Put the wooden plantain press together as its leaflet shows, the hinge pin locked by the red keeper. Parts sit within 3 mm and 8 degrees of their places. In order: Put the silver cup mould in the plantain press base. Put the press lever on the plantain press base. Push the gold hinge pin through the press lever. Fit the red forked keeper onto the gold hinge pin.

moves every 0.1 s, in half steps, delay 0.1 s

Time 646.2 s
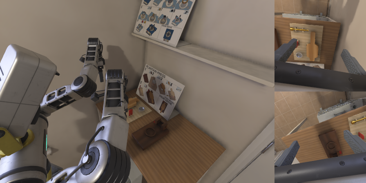C536 R478617358500600500454500589110e482573287 L437612444500600500454500589110e439586378

hold
B505500506
B518500520
B532501535
R505504506 L504504507 B537501541
L501504504 B530501534
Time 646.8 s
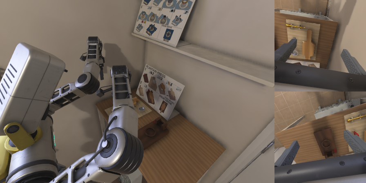C536 R483617369500600500447500585110e490573296 L435612452500600500447500585110e442586384

B515501517
L497496492
hold
hold
hold
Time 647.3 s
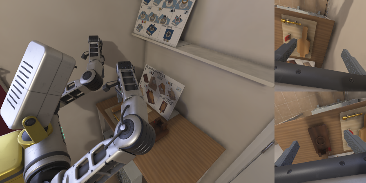C536 R485617376500600500444500583110e497573306 L434612457500600500443500583110e445586392

hold
hold
hold
L502494503503504500500
L503480510508512501500
L505456519515526503500e495492504
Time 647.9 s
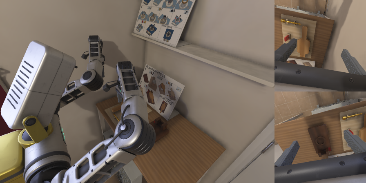C536 R485617376500600500444500583110e497573306 L435612458500600502446499584110e444586392

L508430527523538507500e492488506
L512410531531550514500e490482503
L513390530536562520500e487478503
L512374526539568531500e485476504
L513366520540570540500e484476505
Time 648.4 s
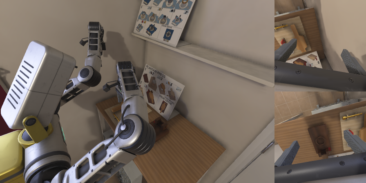C536 R485617376500600500444500583110e497573306 L437588465494595529490470595110e442581393

L516364511539570548500e482474503
L514368499535568559500e481474502
L514374492531562564500e481476502
L515388486527554568500e481478502
L513406485521544567500e483480501
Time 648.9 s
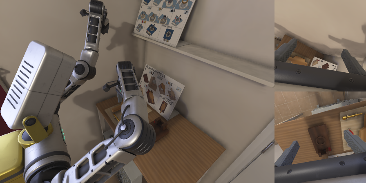C536 R485617376500600500444500583110e497573306 L441552466480572566564458565110e437574394

L512424486516534563500e484482499
L510442487510526556500e487486500
L507458490506518544500e493490500
L505474494505510529500e498494501
L502486496501504514500
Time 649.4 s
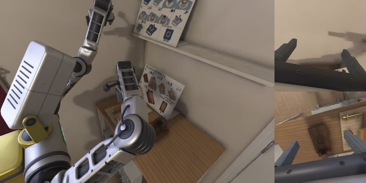C536 R485617376500600500443500582110e497573306 L443535462467551580591494541110e432569394

L502496499501502504500
hold
hold
hold
L496500501500498500500
L488498504502494503500
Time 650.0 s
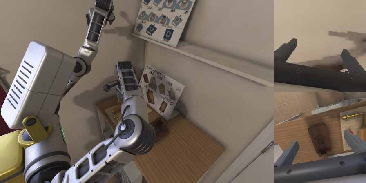C536 R485617376500600500444500583110e497573306 L444534462467549581592497540110e432569394

L474494509504488509500
L459488512507480515500
L444482513510472520500
L433476508514464525500
L427470500516456531500
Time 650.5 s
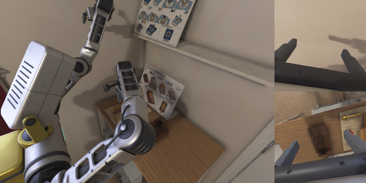C536 R485617376500600500444500583110e497573306 L435532464450540577585504553110e433571397

L425462487515450536500
L427454473517444542500
L439448456518436549500
L460446438517430552500
L486444420518426557500
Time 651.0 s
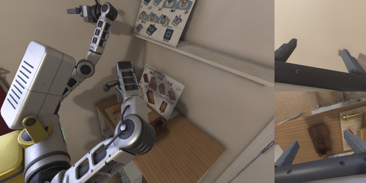C536 R485617376500600500444500583110e497573306 L415520459411504545545517588110e433578407

L520448404519422558500
L559460397521416560500
L601480395523412563500
L639508401526412563500e494560542
L670542413529412561500
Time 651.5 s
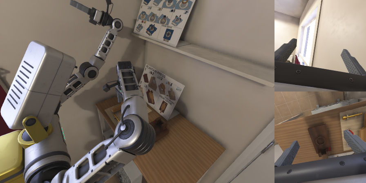C536 R485617376500600500444500583110e497573306 L425509433418451470465501594110e432589420

L693580430533412560500
L703622456541414560500
L699660481544420557500
L685692505547426555500
L661716526553434553500
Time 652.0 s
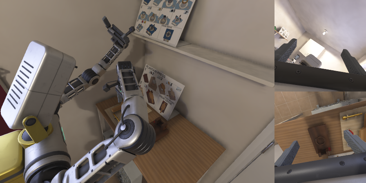C536 R485617376500600500444500583110e497573306 L476535416499448415424445534110e428605430

L631732546555442551500
L598738559553452550500
L563734565552460545500
L534718567550468542500
L510696566546476540500
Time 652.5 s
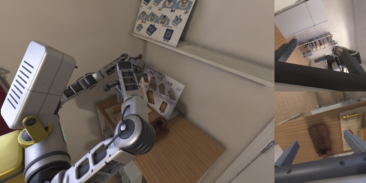C536 R486617376500600500444500583110e497573306 L508597428556506417457416465110e420618438

L493672560540482535500
L484644555535488529500
L478614544528492524500
L480582533519494518500
L486552521513498513500
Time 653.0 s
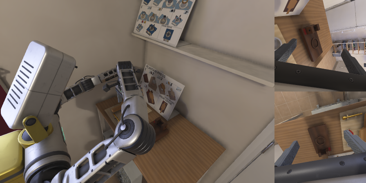C536 R485617376500600500444500583110e497573306 L507641444559550437489427432110e414625441

L494522509
L500504500503500500500
L500500500
hold
hold
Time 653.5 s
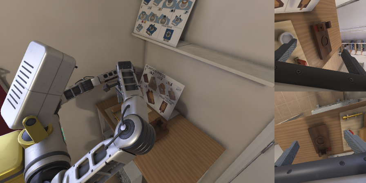C536 R485617376500600500444500583110e497573306 L505648447557557441494431428110e413626441

R510508490502512503460 L504504499508494507468e496504501
R520516477505524506460 L506512501517486512500
R530526464507536510460 L510518503523480517500
R538530458510544513468 L511522504530476523500
R545534453511550514500 L511522504535472523500
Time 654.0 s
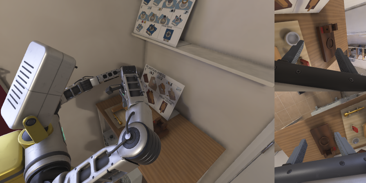C536 R489620372496600504458495591063e501575299 L506650447557567453506439421078e411626442

R546534452511552514500e524522419 L512522506537470522500
R544534452509550516500 L510522507535470523500
R544532452506550518500 L509524506535470523500
R545534453506550521500 L509530506536468520500
R545534453506550521500 L508536504536470518500
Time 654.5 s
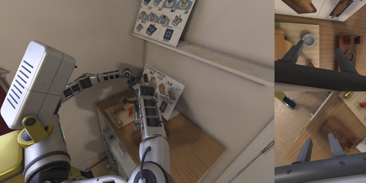C536 R501630359486598517506484598040e508583278 L509657449547588494540473412078e413620442

R544534452506550521500 L506556505531474514500
R545534450504548522500e497534434 L505572504521482511500
R546534452501548524500e493532442 L501568502510490507500
R545532453501546527500e493534448 L498548501
R543530454502544526500e492532453 L497526500
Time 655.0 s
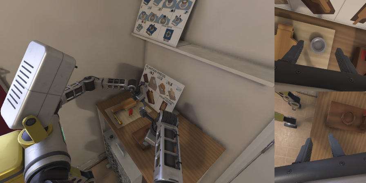C536 R514639345477593530554486583040e508593259 L511672450534591524559500419078e420622438

R540528457501542524500 L500506500
R532524466500534520500
R523518477500522513500
R511508489499512506500
hold
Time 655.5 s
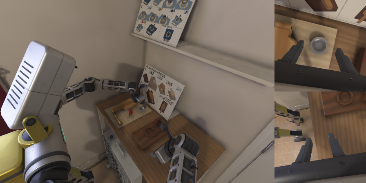C536 R523646335471587540580499560040e506600249 L511675450534591525559500419078e420623438

hold
hold
L505518504
L509538506502500499500
L508548504
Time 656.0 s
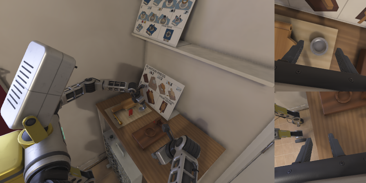C536 R523646335471587541581500558040e506601249 L511678450534591525559500419078e420624437

L507544502
L504540502
L500530500
L500518500
hold
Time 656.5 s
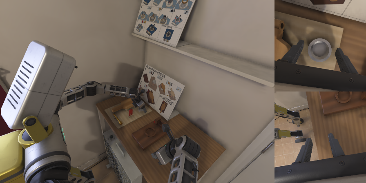C536 R523646335471587541581500558040e506601249 L512688451534591525559500419078e422629435

L500500500
L499498498500500500460
L500498500500500500460
L500500500500500500460
L500500500500500500460
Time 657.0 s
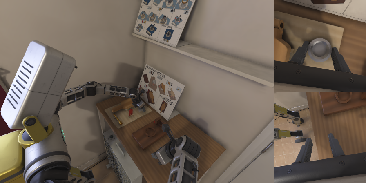C536 R523646335471587541581500558040e506601249 L512688451534591525559500419055e422630435

L500500500500502500490
L500500500500500500490
L500500500500500500490
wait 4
L500476500
L500448497
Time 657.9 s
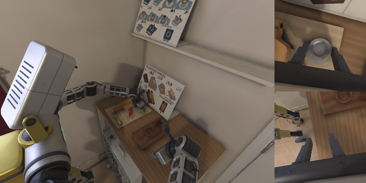C536 R523646335471587541581500558040e506601249 L512688451534591525558500419055e422630435

L506422485
L512414466
L521436436
L529470410
L534492396
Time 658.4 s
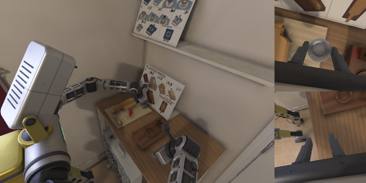C536 R523646335471587541581500558040e506601249 L516670440534591525558500419055e424621435

L535500395
L535502395
L534504396
L534504396
L531504403
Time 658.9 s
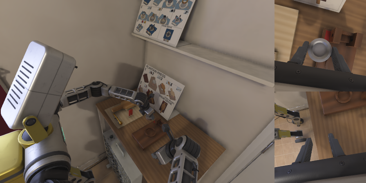C536 R523646335471587540581500558040e506601249 L525670412534591525558501419055e436621423

L524502423
L517502447
L509500473
hold
hold
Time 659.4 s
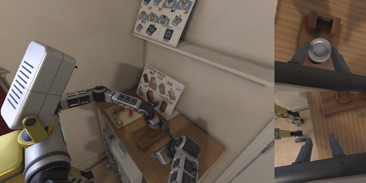C536 R523646335471587541581500558040e506601249 L530671396534591525558501419055e445621411

hold
L490514493
L479528486
L478534484
L480534487
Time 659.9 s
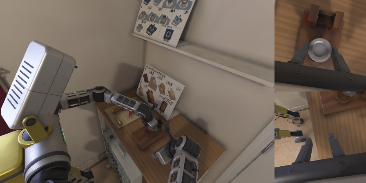C536 R523646335471587541581500558040e506601249 L527675394534590525558500419055e444623412

L488530491
L495524496
L499518498
L500516500
L500510500
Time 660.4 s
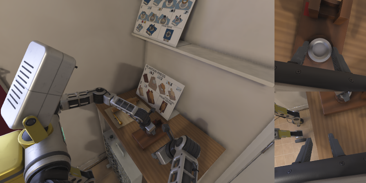C536 R523646335471587541581500558040e506601249 L525682393534591525558500419055e443626413

L500504500
hold
hold
L500500500502500499515
hold
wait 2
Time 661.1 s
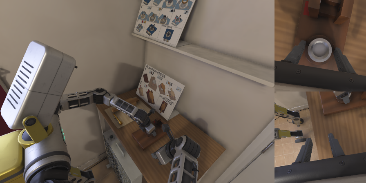C536 R523646335471587541581500558040e506601249 L525683393535590526558501419070e443627413

L500488500
L500468500
L496446508498500501540
L489428521
L477434543
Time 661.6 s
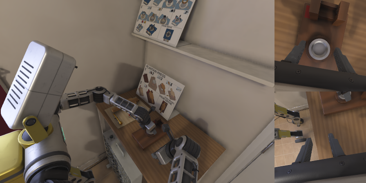C536 R523646335471587541581500558040e506601249 L525676393535590525558500419071e442624414

L465458567498500501500
L456482584497500502500
L453496589498500504500
L454500588498500504500
L453500586
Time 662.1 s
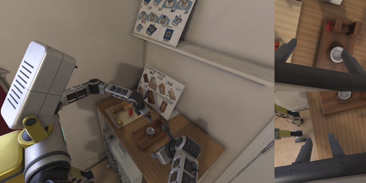C536 R523646335471587541581500558040e506601249 L515666412533591524558500419110e431619429

L451500588498500504500
L453500589
L453500589497498502500
L453500589497498502500
L453500589498500504500
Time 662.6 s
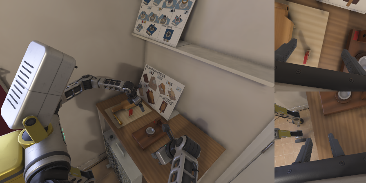C536 R523646335471587541581500558040e506601249 L502666436531593522558500419110e415620441

L451502588498500504500
L454510585
L458524580500500503500e463500514
L466530564500500503500e469504509
L476528544
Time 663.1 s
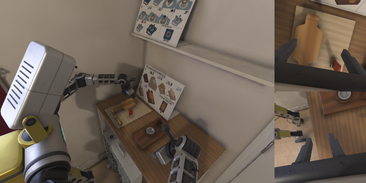C536 R523646335471587541581500558040e506601249 L490669460528594520558500419110e402620446

L487522525
L494510509
L498502501
hold
hold
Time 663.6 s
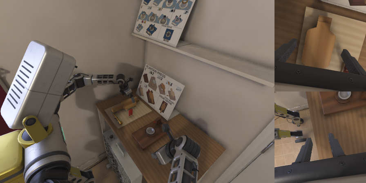C536 R523646335471587541581500558040e506600249 L486673466528594520558500419110e399622447

L504518502
L508538504
L508550504
L505548504
L501540502
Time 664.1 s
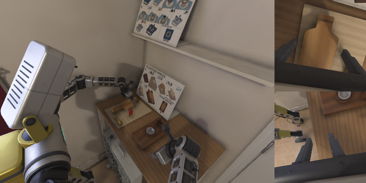C536 R523646335471587541581500558040e506600249 L488681467528594520558500419110e401625446

L500530500
L500518500
hold
hold
L500500500498500501460
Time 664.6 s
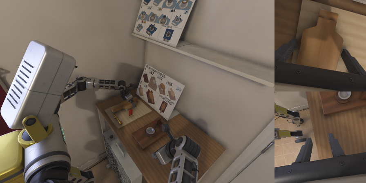C536 R523646335471587541581500558040e506600249 L488687467528594520558500419110e401628446

L500500500498500501460
L502498499500500500460
L500498500502500499490
L500498500500500500490
L500500500500500500490
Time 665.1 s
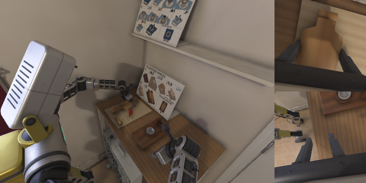C536 R523646335471587541581500558040e506600249 L488687467528594520558500419090e401628446

hold
hold
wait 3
L500478500
L502452499
L504424495
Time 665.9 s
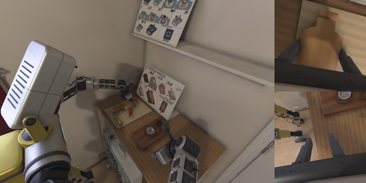C536 R523646335471587540581500558040e506600249 L488684467528594520558500419090e401627446

L509412486
L524426459
L539450432
L548476418
L550494414
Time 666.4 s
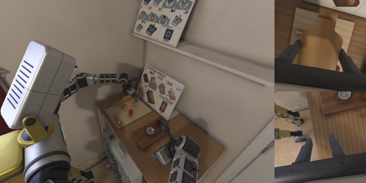C536 R523646335471587540581500558040e506600249 L494666456528594520558500419090e405620445

L552502413
L552502413
L550502411
Re500502500 L550502411e560494459
L550502411e563492454
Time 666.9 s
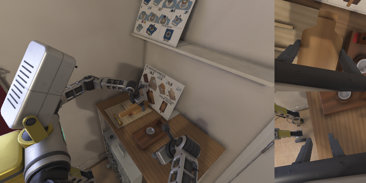C536 R523646335471587540581500558040e506600249 L508667432528594520558500419090e420620437

L550502411
L550504411
L552502413
L548502415
L545502420
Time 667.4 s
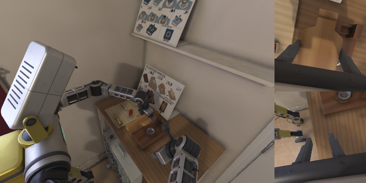C536 R523646335471587540581500558040e506601249 L522668408527594520559500419090e437619422

L535500438
L523500457
L511500479497500500500
hold
L500498500
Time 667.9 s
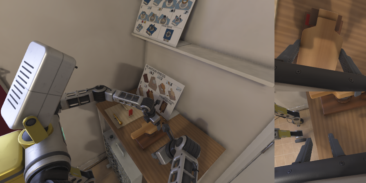C536 R523646335471587541581500558040e506601249 L529669395527594520559500419090e445619409

hold
L500500500
L500512500501500502500
L499524498
L499528498
L497526500
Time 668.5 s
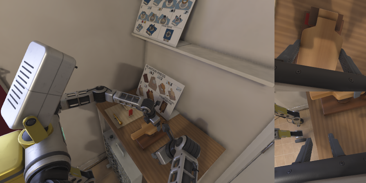C536 R523646335471587541581500558040e506601249 L529672395527594520558500419090e446620409

L498524501
L500522500
L500520500
L500516500
L500508500498500501500
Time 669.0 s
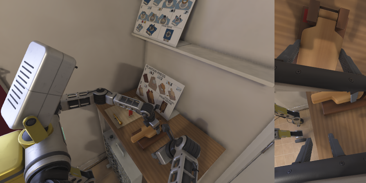C536 R523646335471587541581500558040e506601249 L528679395527594520558500419090e446624409

hold
hold
L500502500500500500520
hold
hold
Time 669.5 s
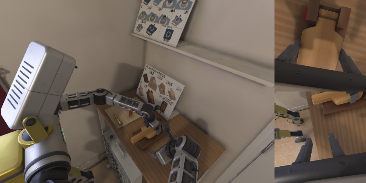C536 R523646335471587541581500558040e506601249 L529680395527594520558500419100e446624408

hold
L499496498
L500474500
L498448504500500500460
L492426516502500499460
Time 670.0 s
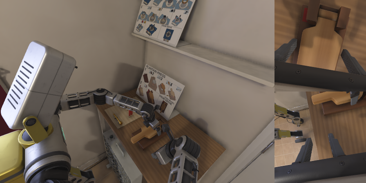C536 R523646335471587541581500558040e506601249 L528678395527594519558500419110e446623409

R498502504 L483416533502500499460
R486506521 L471432560502500496463
R472510542 L459456584504500495500
R457516566 L453470596505500494500
R446520581e519482554 L453476599505500494500
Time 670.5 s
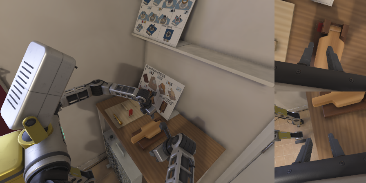C536 R520648339471587540581500558040e507600251 L522660408530593521558500419032e438615421

R443524587e519480564 L453478599505500494500
R441524588e518482572 L451478598505500494500
R440524589e515486579 L451478598505500494500
R440524589e511488587 L451478598504500495500
R441522591e507490591 L452480595504500495500
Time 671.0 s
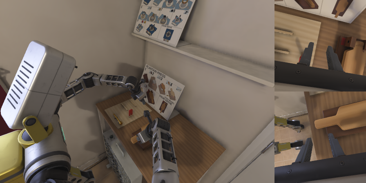C536 R505654363471587540581500559040e512596270 L509653435536590526558500419032e420613438

R441522591e501492593 L455482590505498494500
R441522591e494494598 L466484571
R441524591e487498598 L475488549503500498500
R441526591e481504597 L488494524
R443530587e477512595 L496500508
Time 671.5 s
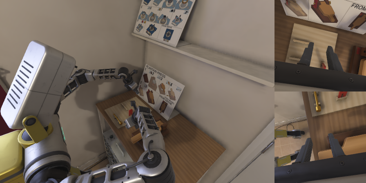C536 R489660388471587540581500559040e511594296 L499649456540587529559500419032e406613445

R448542580e475520589
R455554570e474528581
R469552549e479530559
R482542529e487524535
R494524512e495514516
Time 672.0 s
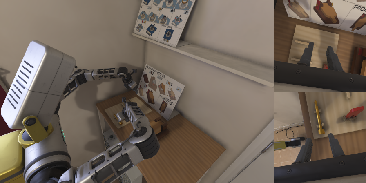C536 R475672407471587540581500559040e505600319 L498649457540587529559500419032e405613445

R500508503e500504503
hold
hold
R498516507
R494534512
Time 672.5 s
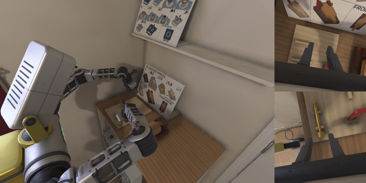C536 R474676409471587540581500558040e504601321 L498649457540587529559500419032e405613445

R493546510 L500500500
R495546506
R498540504501500502500
R500530503
R500516500
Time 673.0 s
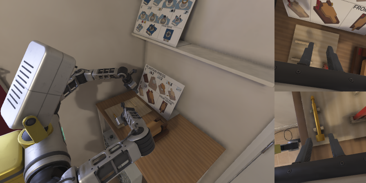C536 R473686411470586541581500558040e503609325 L498648457540587529559500419032e405613445

hold
hold
R500500500500500500460
hold
hold
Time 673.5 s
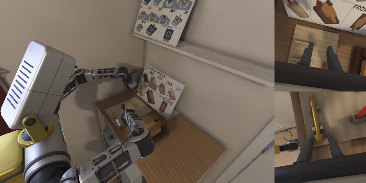C536 R473688411470586541581500558022e503610325 L498648457540587529559500419032e405613445

hold
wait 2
R500480500
R500458500e498468497
R504434499
R512422496502500499500
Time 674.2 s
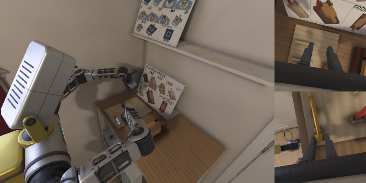C536 R473684411470586541581500558021e503607325 L498649457540587529559500419032e405613445

R540424487504500495500
R570440479507500492500
R595466473507500490500
R604490468509500488500
R607502469509500488500e524510446
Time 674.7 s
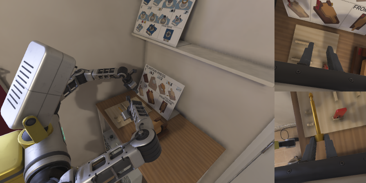C536 R487667407476586544581493558021e507599314 L498648457540587529559500419032e405613445

R608502467510500487500e521512451
R608500467510500487500e519518453
R608502467510500487500e517522457 L499502498
R608502467510500487500 L494510482
R607500469509500488500 L486524465
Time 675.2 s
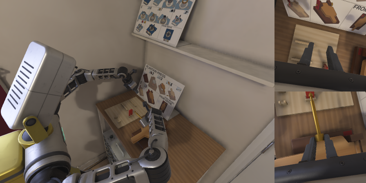C536 R517668398485584552579478557021e513604300 L498649457540587529559500419032e405613445

R607500469509500488500 L479536446
R607500469510502487500 L472544431
R604500468510502487500 L471548426
R598500470509500488500 L472546431
R579500478507500490500e500516500 L477538444
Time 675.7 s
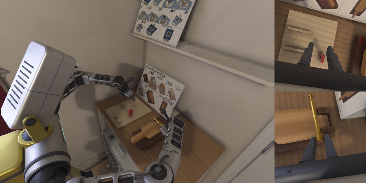C536 R546668389495580559576464554021e516612293 L492658442540587530559500419032e401617447

R555502483504500492500 L484526462
R527500492 L491514479
R507500500502500499500
hold
hold
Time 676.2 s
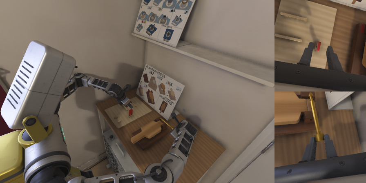C536 R559668385500578562573458553021e516615294 L489665433540587529559500419032e401620447

R514504482
R529512463501502502500
R540524444
R542534440
R528540464500502500500
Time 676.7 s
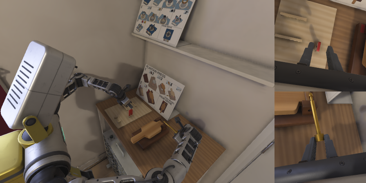C536 R564671378500578562574458553021e516618291 L489664433540587529559500419032e401620447

R507544490
R493528510
R488510517
R486500518e499494506
R486498518e499492506
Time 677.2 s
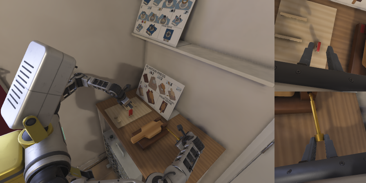C536 R566680375500578562575458552021e516623290 L489664433540587529559500419032e401619447

R484498522e499494508
R482500526e497496510
R481500527e497498510
R481498527e497498510
R478498530e499496516
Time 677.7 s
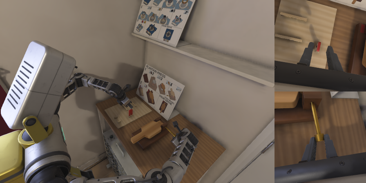C536 R562680381500578562575458552021e516622293 L489664433540587529559500419032e401620447

R476498534e497494515
R474500535e496494518
R476500534e497496522
R476498534e496494521
R478500530
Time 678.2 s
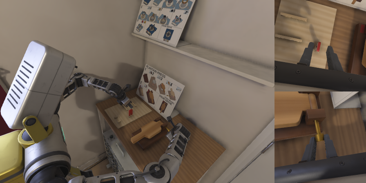C536 R555679390500578562575458552021e515620298 L489664433540587529559500419032e401619447

R483500523
R488498517
hold
hold
R500500500
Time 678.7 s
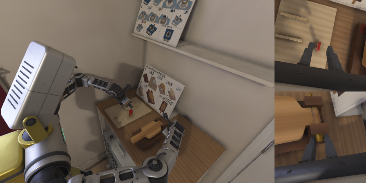C536 R551679396500578562575458552021e514620302 L489664433540587529559500419032e401620447

hold
R500500500500500500513 L500504500
L504518505
L508536507
L509546506
R500498497 L506546505
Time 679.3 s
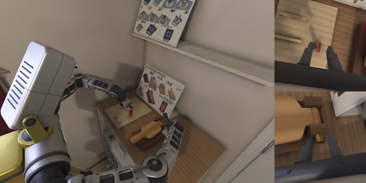C536 R551679396500578562575458552034e514620302 L489668433540587529559500419032e401621446

R500484487 L501538502
R499468473 L500530500500500497468
R500452454 L502518499
R507442440 L500506500500500500500
R511440429
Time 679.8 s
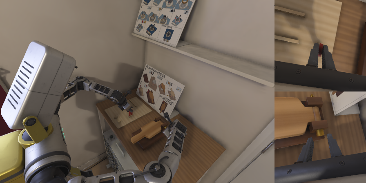C536 R551673390501578562575458552034e516615294 L490678434541586529559500419007e401626446

R512444423e499470423
R512448423e496474430
R512452430e493480438
R509464446e493484455
R506476462
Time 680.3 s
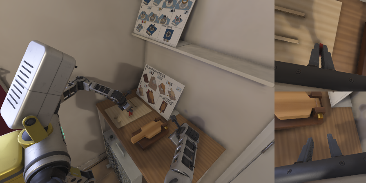C536 R554658370501578563575458552034e515608275 L490678434541587529559500419007e402626446

R504488482
hold
hold
R500500500 L500482500
L502460499
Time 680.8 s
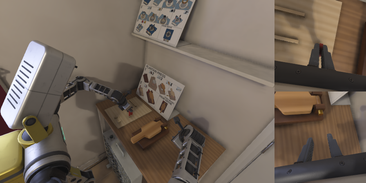C536 R555655365500578562575458552034e515606271 L490678434540587529559500419007e402626446

L508438497e506470501
L516430491e518464497
L543436477e545466486
L569452465
L587474456
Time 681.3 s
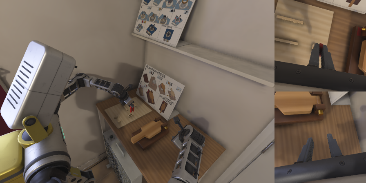C536 R555655365500578562575458552034e514607271 L495663432541587529559500419007e407618445

L594492451
L592502452
L586502454
L568504463
L548502474
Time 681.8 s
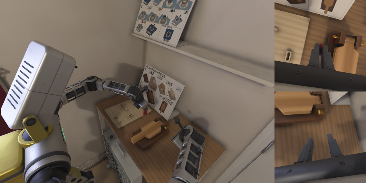C536 R555655365500578562575458552034e514607271 L519659419540587529559500419007e430617430

L524502489
hold
hold
hold
L524500502
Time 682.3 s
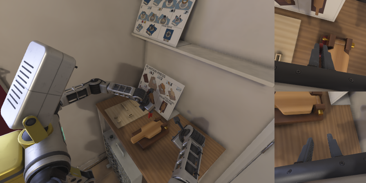C536 R555655365500578562575458552034e514607271 L525660415540587529559500419007e435617424

L547500502
L555504503500502500500
L551510504
L531516501
L512520499
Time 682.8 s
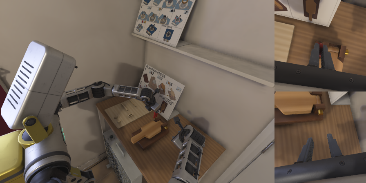C536 R555655365500578562575458552034e514607271 L536661416540587529558500419007e443617414

L501522502
L501524502
L501526502
L500528500
L500528500
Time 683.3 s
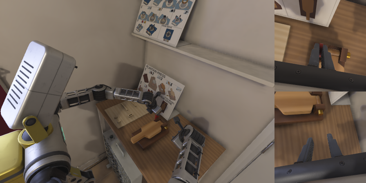C536 R555655365500578562575458552034e514607271 L537667416541587529558500419007e444620412

L500526500
L499516498
hold
hold
L500504500498500501523
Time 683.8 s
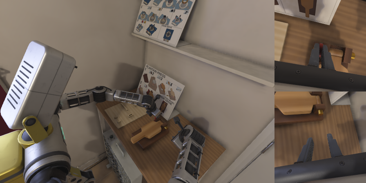C536 R555654365500578562575458552034e514607271 L537672416541586529558500419007e444623412

hold
hold
hold
L500496500
L500480500
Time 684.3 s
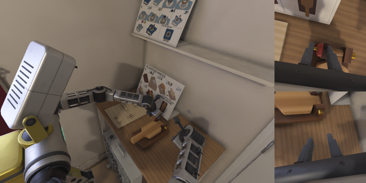C536 R555655365500578562575458552034e514607271 L537673416541587529558500419030e444623412

L498458501502500499530
L491438502
L480426500
L457428500
L437438500
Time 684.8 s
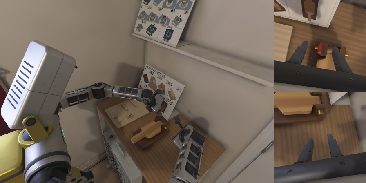C536 R555655365500578562575458552034e514607271 L535660416541586529558500419060e442617415

L429448499
L433456498
L446468499
L463478501
L480490500
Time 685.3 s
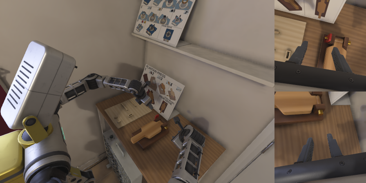C536 R555654365500578562575458552034e514607271 L518646416541586529558500418060e430610429

L494498499
hold
hold
hold
hold
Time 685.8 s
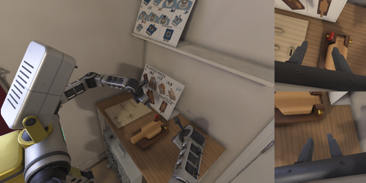C536 R555655365500578562575458552034e514607271 L516645416541586529558500419060e429610430

hold
hold
hold
hold
hold
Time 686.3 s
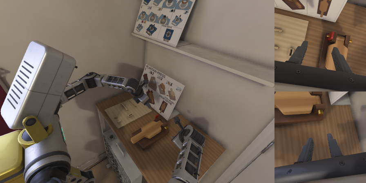C536 R555655365500578562575458552034e514607271 L516645416541586529558500419060e429610430

hold
hold
hold
hold
hold
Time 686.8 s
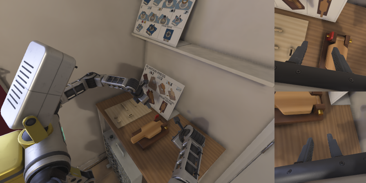C536 R555655365500578562575458552034e514607271 L516645416541586529558500419060e429610430

done
